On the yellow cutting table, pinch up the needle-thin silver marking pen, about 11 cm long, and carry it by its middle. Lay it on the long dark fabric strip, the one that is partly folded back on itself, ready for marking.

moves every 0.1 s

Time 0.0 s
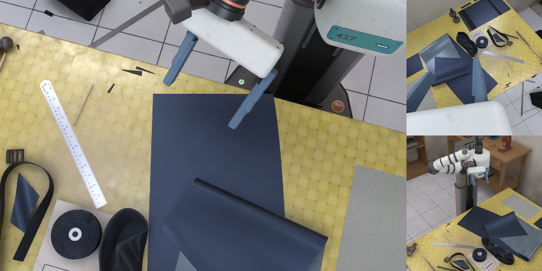C577 R489649302452564440416488554096e472633380

R502499499
R502498499e499499499
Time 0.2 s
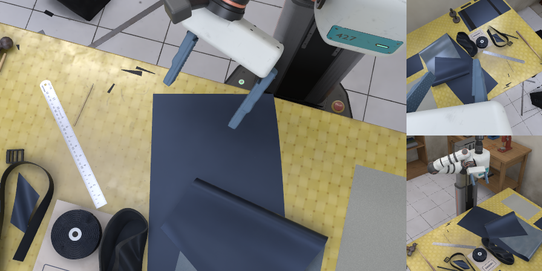C577 R489649302452564440416488554096e472633380

R502493498e499494499
R502486498e499487499
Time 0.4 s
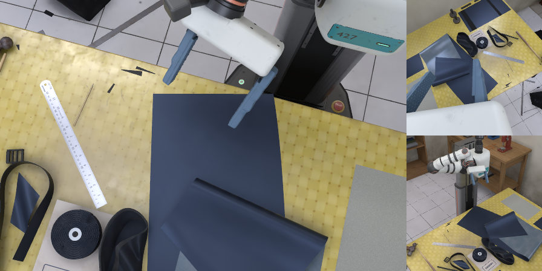C577 R489647302452564440416488554096e472632380

R502480499e501480501
R502476499e509469510
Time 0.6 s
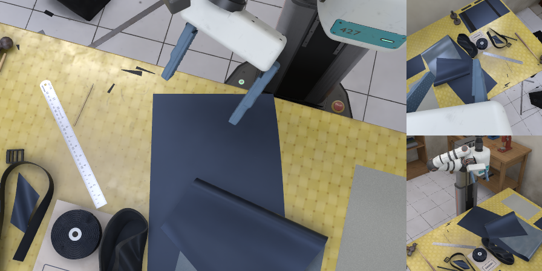C577 R489642302452564440416488554096e473628381

R502474498e512465514
R503477499e505474505
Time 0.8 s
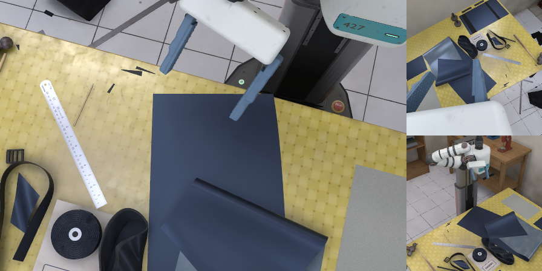C577 R489637302452564440417488554096e476619384

R503480499e499481499
R502480497e499482498
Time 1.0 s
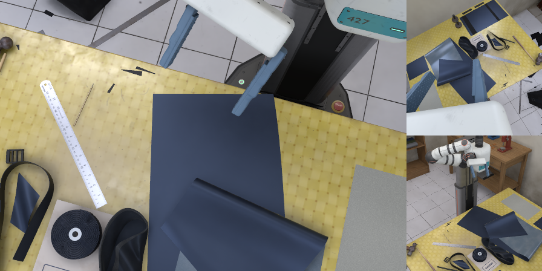C577 R489632302452564440416488554096e476615385

R501480497e498481498
R502480498e498481498
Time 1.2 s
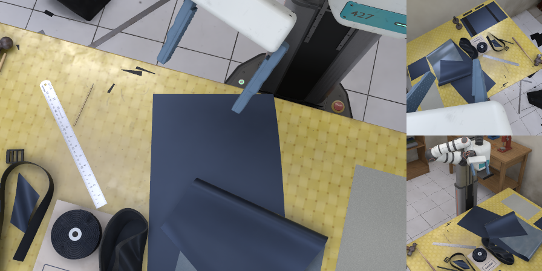C577 R489627302452564440416488554096e476610384

R503479499e500479500
R502479499e498482498
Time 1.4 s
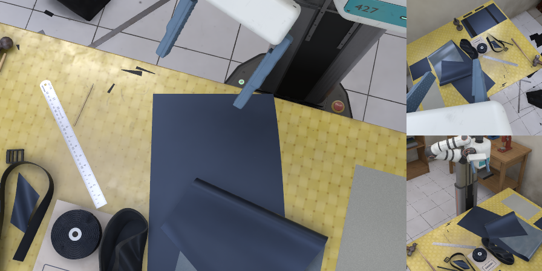C577 R489623302452564440417488554096e476605385

R502480499e498483498
R502481498e498483498
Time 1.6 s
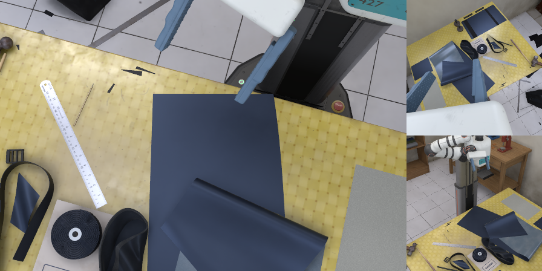C577 R489619302452564440416488554096e476601385

R502480498e498482498
R502481498e494486494
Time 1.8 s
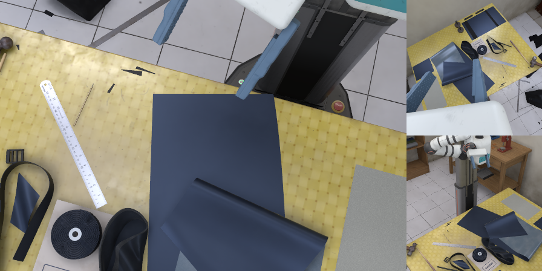C577 R489615302452564440416488554096e476597384

R502486499e485498482
R502492498e488502485
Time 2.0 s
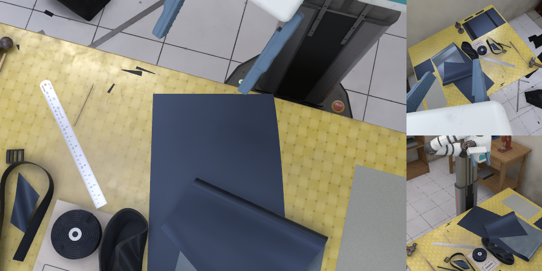C577 R489611302452564439416488553096e473596381

Re497500495
hold
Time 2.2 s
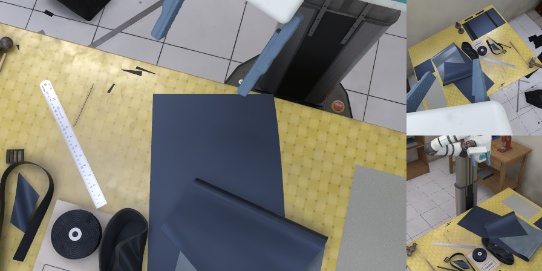C577 R489611302452564440416488554096e472596380

hold
hold
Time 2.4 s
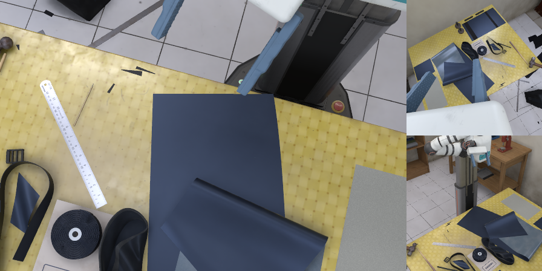C577 R489611302452564440416488554096e472596380

R502499499
R502500498
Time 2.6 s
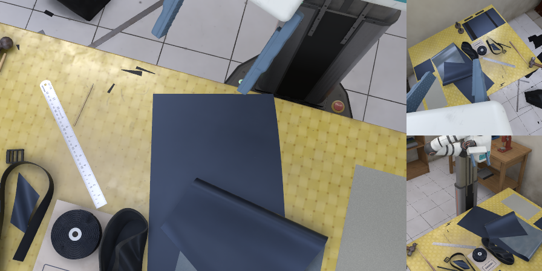C577 R489611302452564440416488554096e472596380

R503501495502498499500
R506503491504495497500
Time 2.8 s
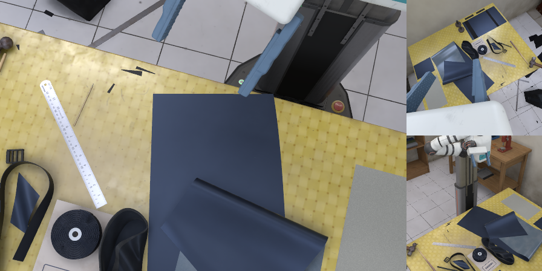C577 R489612301454566440415488551096e472595380

R509505487505491495500
R511508482506487493500
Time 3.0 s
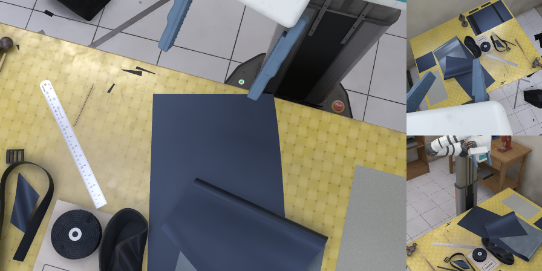C577 R491613299462570439411490544096e471596378

R512511476507485491500e494505487
R512513472508483489500e498497493
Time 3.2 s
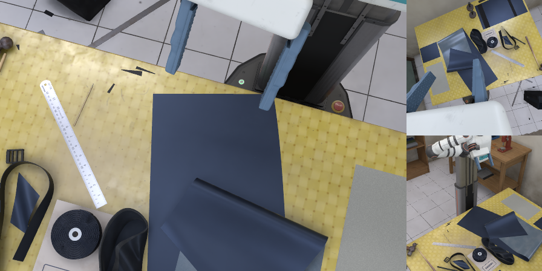C577 R493616294472574440407494535096e469598374

R514514471507481487500e494507485
R512517467505481485500e492516482
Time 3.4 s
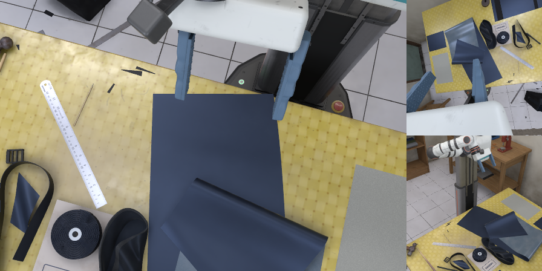C577 R496620287493581442402504518096e468599371

R506522464502482483500e491520481
R500527462500484482500e493525483
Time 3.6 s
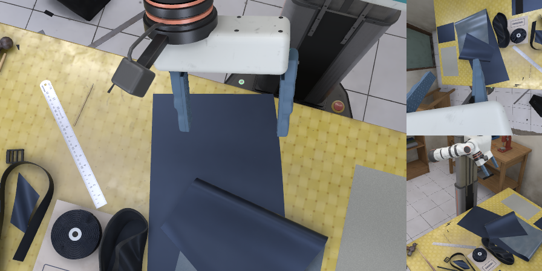C577 R496626279511581443402517505096e466603367

R492533463498488482500e495527486
R482541465496493484500e497529491
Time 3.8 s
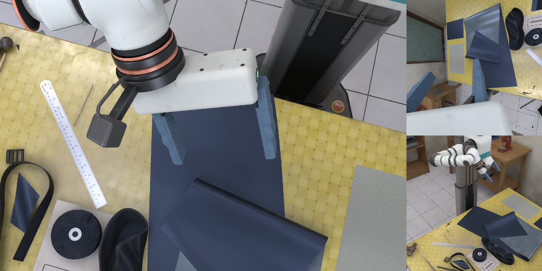C577 R493634271527578443405530497096e465608364

R472551470494498487500e500531494
R461563478494502490500
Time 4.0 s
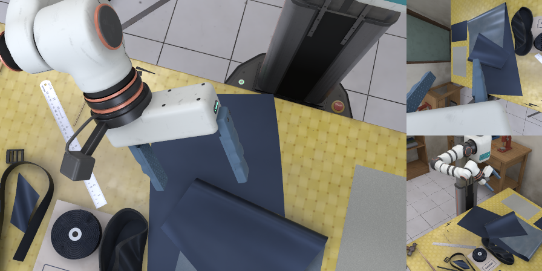C577 R488643267533574441407538495096e465615363

R452574490496507494500
R446583505499511499500e507520512
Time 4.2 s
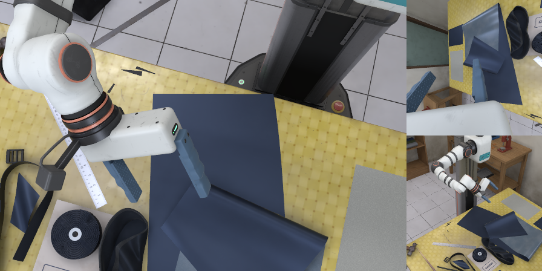C577 R475664264534570437410543499096e466624364

R443589523501513505500e508517515
R443590540504514509500
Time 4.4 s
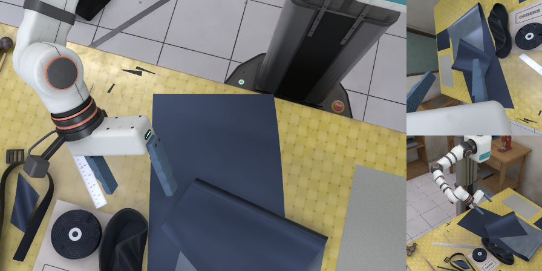C577 R462684271525572435409540508096e468628367

R445588556508513511500
R449581569511512513500
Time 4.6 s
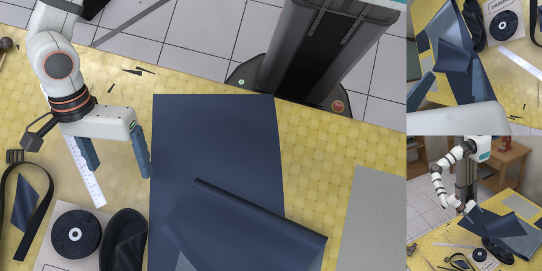C577 R450703284513577438407531519096e470633371

R456570576513510514500
R463557578514508514500
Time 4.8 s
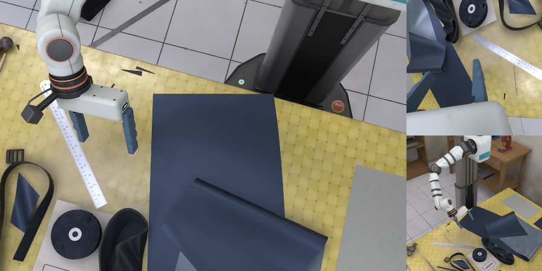C577 R441717301501584445406520528096e473635376

R471544574514506512500
R478532564513505510500
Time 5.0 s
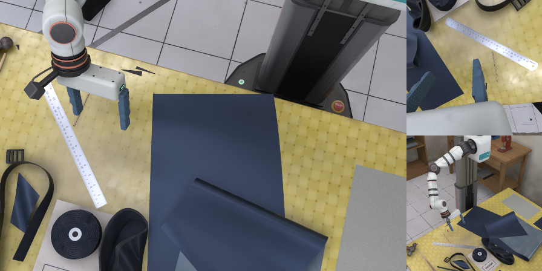C577 R435726317492588454406509533096e475636380

R484521550510503508500
R490512533507502505500
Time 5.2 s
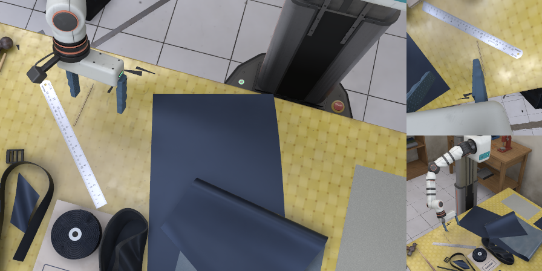C577 R433730325488590458406504534096e476636382

R496504515504501503500
R500500504
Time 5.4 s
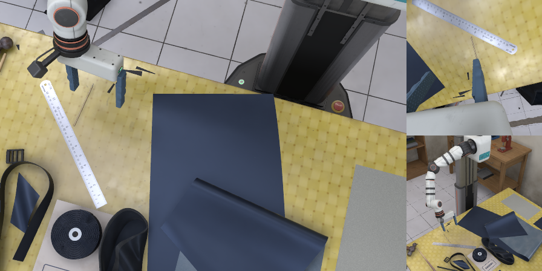C577 R432731329486591461406500535096e476636383

hold
hold
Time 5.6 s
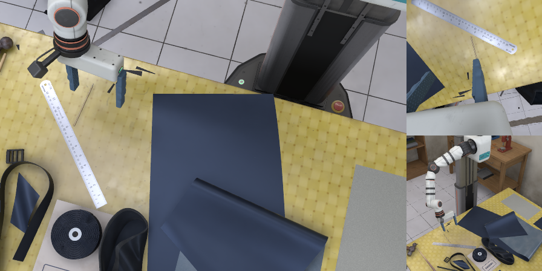C577 R432731329485591461406500535096e476636383

hold
hold
R501498499
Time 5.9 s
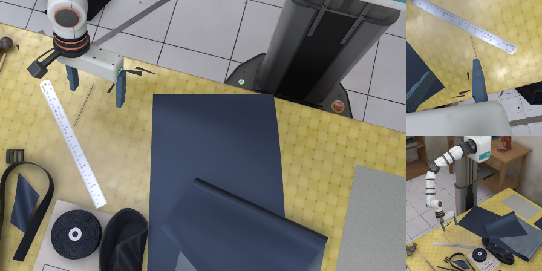C577 R432731329485591461406500535096e476636383

hold
R502498499
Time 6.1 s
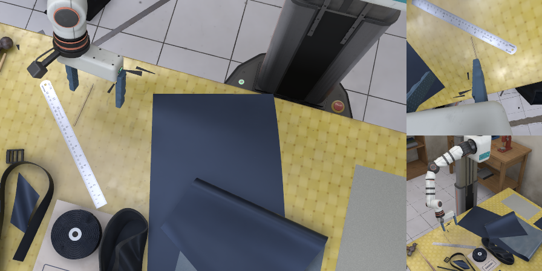C577 R431731329485591461406500535096e476635383

hold
hold
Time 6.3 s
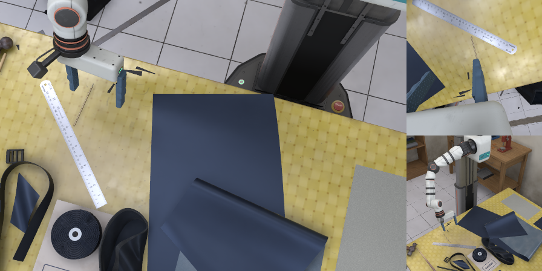C577 R432731329485591461406500535096e476635383

R498506496500500500460
R495514492500500500460
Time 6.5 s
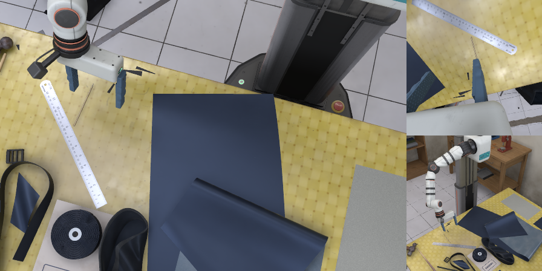C577 R431732328485591461406500535094e477638382

R495523491500500500460
R496530491501500500460
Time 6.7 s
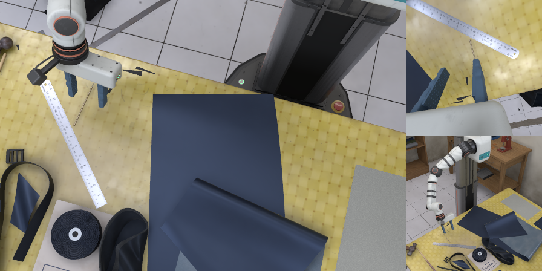C577 R429737327485591461406500535054e480646379

R498529493501500500465
R500523496
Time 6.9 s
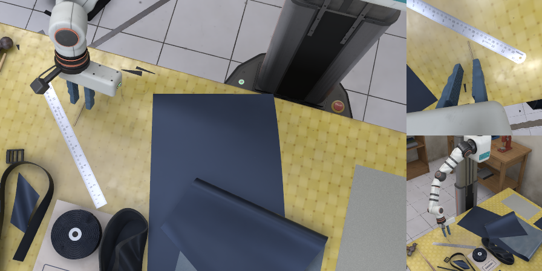C577 R429744325486591462406500535019e483654373

R500517497
R501512498500500500500
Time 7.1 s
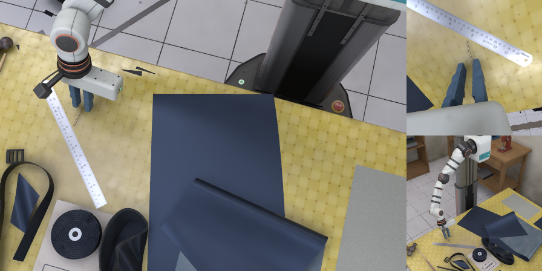C577 R429748324486591462406500535019e485658367

R501506499
R501502499
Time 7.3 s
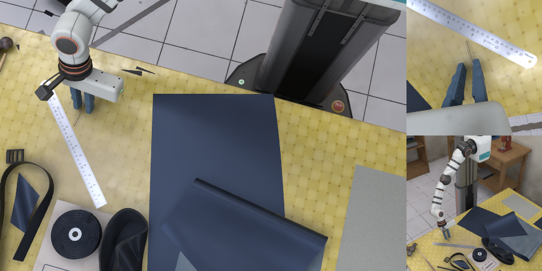C577 R429750324486591461406500535019e485659365

hold
hold
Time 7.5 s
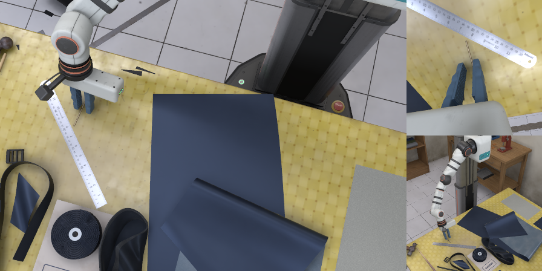C577 R429750324486591461406500535019e485659365

R500501500500500500491
R500501500500500500481
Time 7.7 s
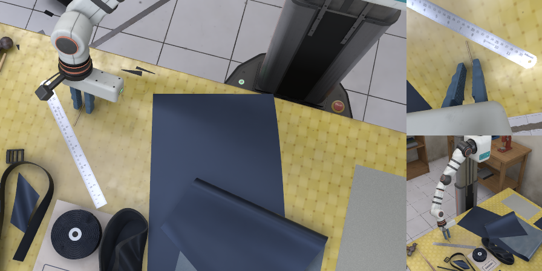C577 R429750324486591461406500534018e485659365

hold
hold
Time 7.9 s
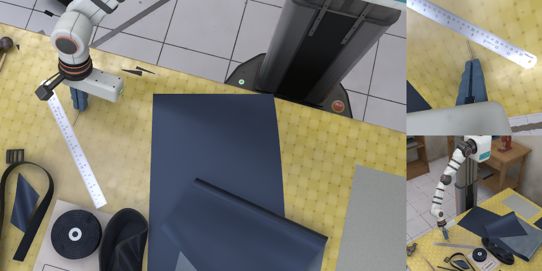C577 R429750324486591461406500534002e485659364

hold
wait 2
R500496500
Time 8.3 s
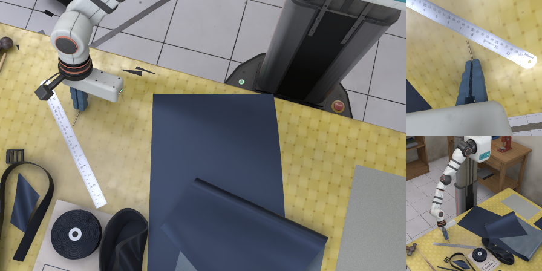C577 R429750324486591461406500535002e485659364

R500489500
R503478499
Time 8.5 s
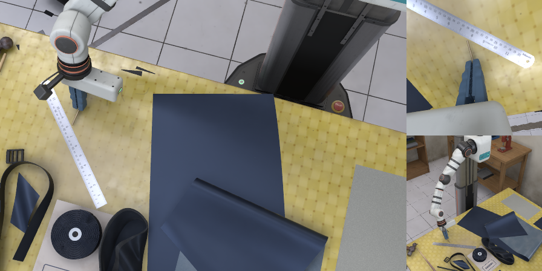C577 R428748324486591462406500535002e484658367

R507469498500499500500
R509470497
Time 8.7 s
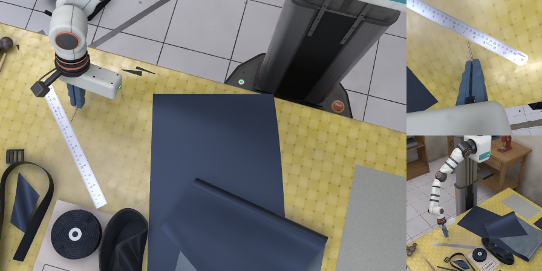C577 R429741324486591462406500535002e482652375

R509476496
R506487496500499500500
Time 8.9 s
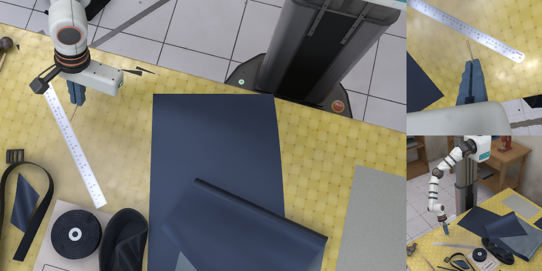C577 R431736323486591462406500534002e479646378

R503496498
hold
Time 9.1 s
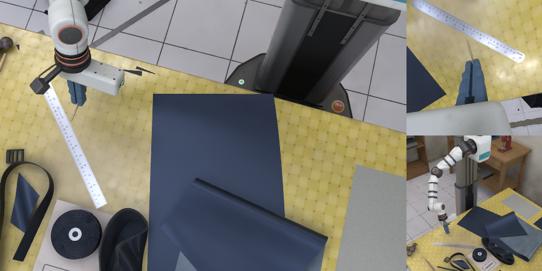C577 R432735323486591462406500533002e479645379

hold
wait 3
R501500500
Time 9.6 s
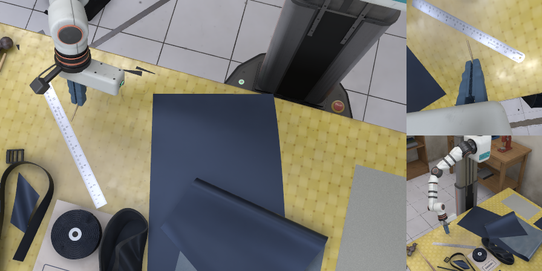C577 R432735323486591462406500533002e479645379

hold
hold
hold
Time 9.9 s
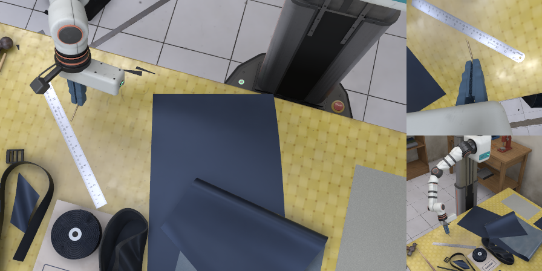C577 R432735323486591462406500533002e479645379

R511497495
R523495491500499500500
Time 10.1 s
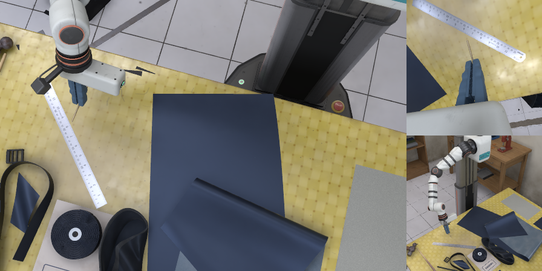C577 R433735322486591462406500533002e479644380

R535494487500498499500
R543495484500498499500
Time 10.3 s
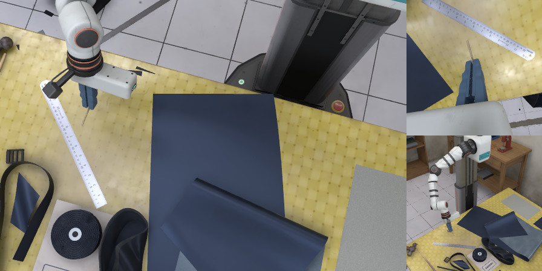C577 R440734320487591461405500532002e477640381

R547497482500498500500
R548498481500498499500
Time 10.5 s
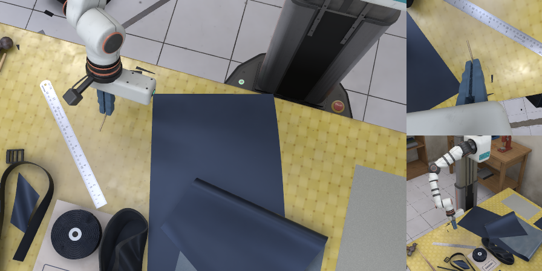C577 R450733316487591461405499531002e476637381

R548500482500498498500
R547502482500498499500
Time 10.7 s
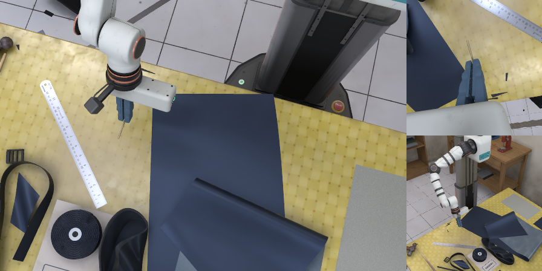C577 R460734312488591461404500530002e476638381

R546505482
R545509483501499499500
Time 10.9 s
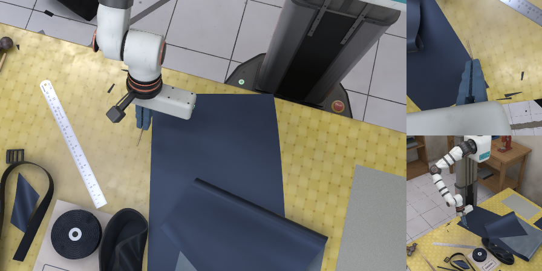C577 R470735308488591460404500529002e480644382

R543515484501498499500
R538521485500498500500
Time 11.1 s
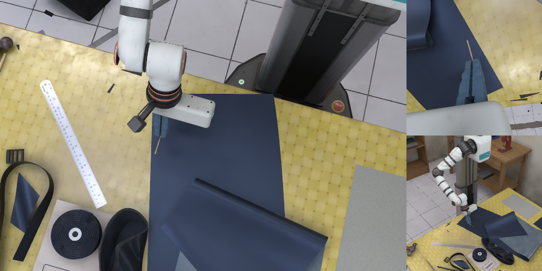C577 R477737306488591461404500528002e487653382

R526524489
R514523495500499499500
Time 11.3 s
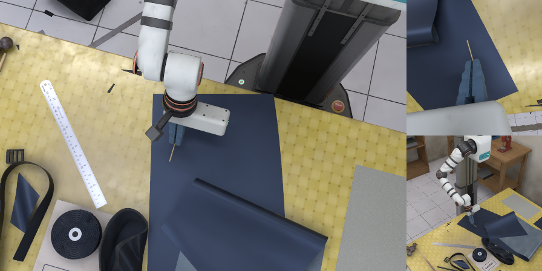C577 R486744302488591461404499527002e495660381

R505518499
R501511499
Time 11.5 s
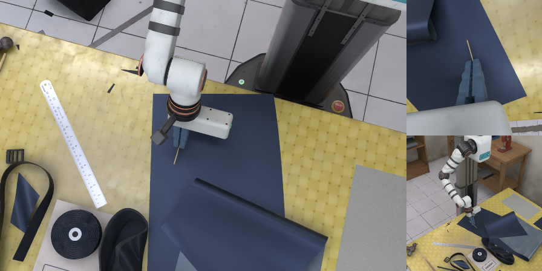C577 R487747302489591461403500526002e498663380

R501506500
hold
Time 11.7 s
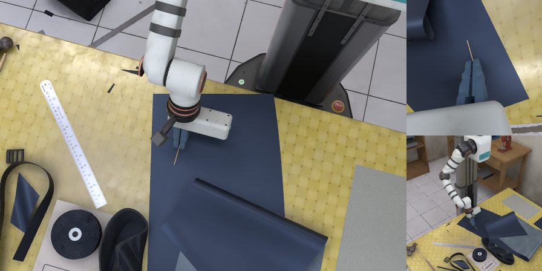C577 R487749302490591460403500526002e499664379

R501501500
hold
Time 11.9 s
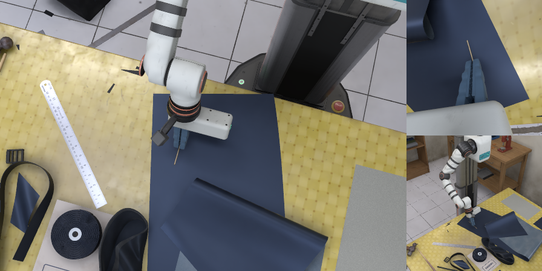C577 R487749302490591460403500526002e499664379

hold
R500501500500500500513
hold
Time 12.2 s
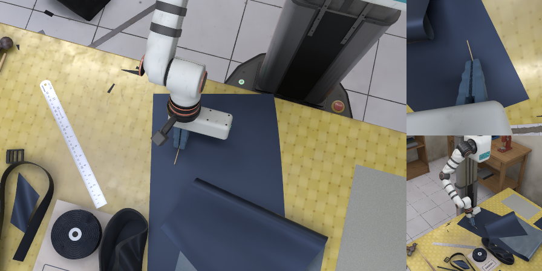C577 R487749302490591460403500526002e499664379

hold
hold
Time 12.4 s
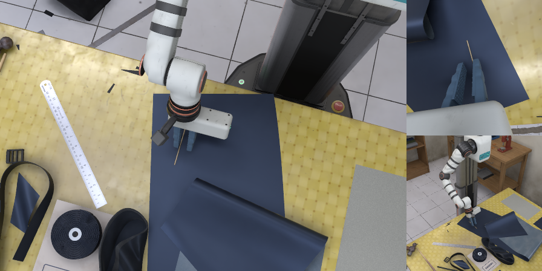C577 R487749302490591460403500526019e499664379

R500498499
R499492500
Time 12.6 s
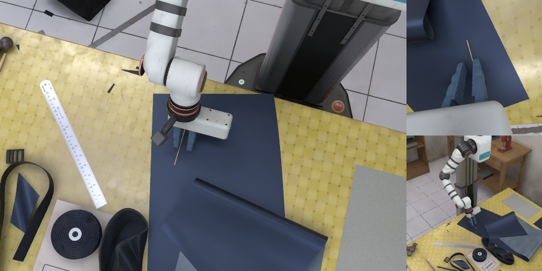C577 R487749302490591460403500526019e499664380

R497482498
R495470495
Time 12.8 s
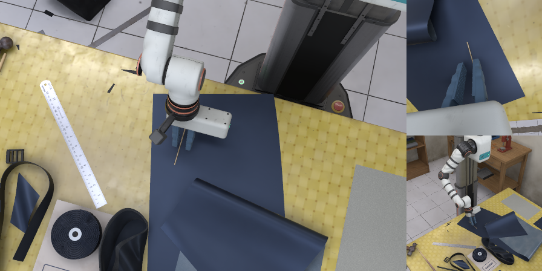C577 R486745302490591460403500526019e496662380

R494463493501500500539
R493461492
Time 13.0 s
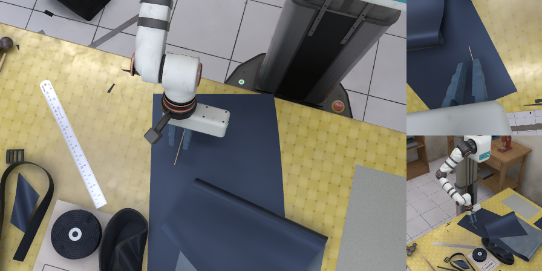C577 R484737300490591461403500526019e490656381

R494464493500500500540
R496471494500500500540
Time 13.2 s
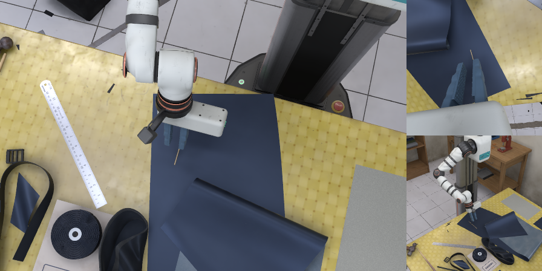C577 R483731299490591461403501526019e483650380

R498481496500500500540
R500492498500500501540
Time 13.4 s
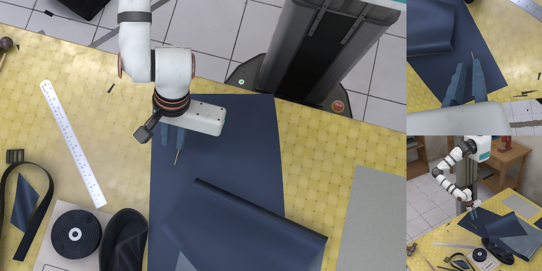C577 R482725298490591461403501526024e479646379

R501498499500500501540
R501500499500500500540
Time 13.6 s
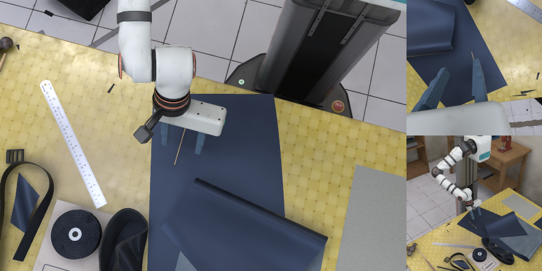C577 R482724298490591461403500526059e479645378

R501500499500500500537
hold
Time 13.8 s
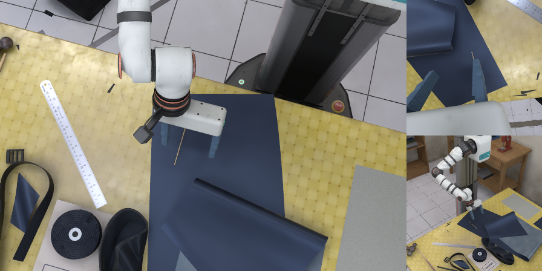C577 R482724298490591461403500526096e479646378

hold
hold
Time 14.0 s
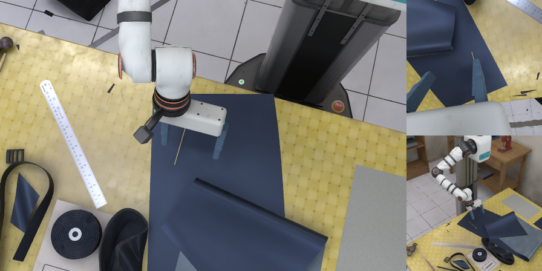C577 R482724298490591461403500526096e479646378

hold
hold
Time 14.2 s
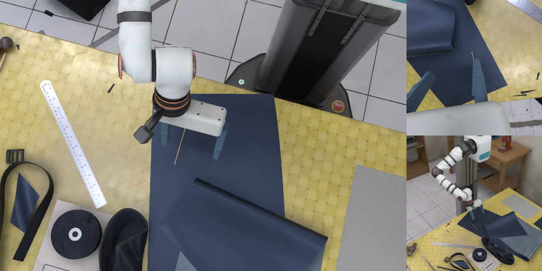C577 R482724298490591461403500526096e479646378

hold
hold
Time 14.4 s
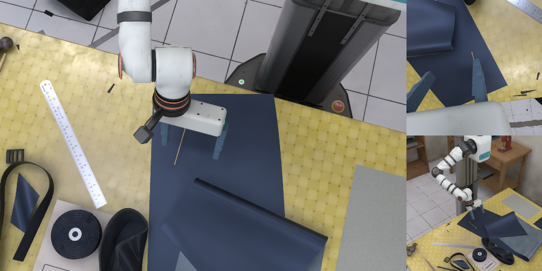C577 R482724298490591461403500526096e479646378

hold
hold
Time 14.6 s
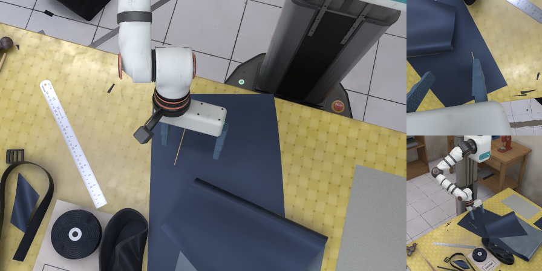C577 R482724298490591461403500526096e479646378

done
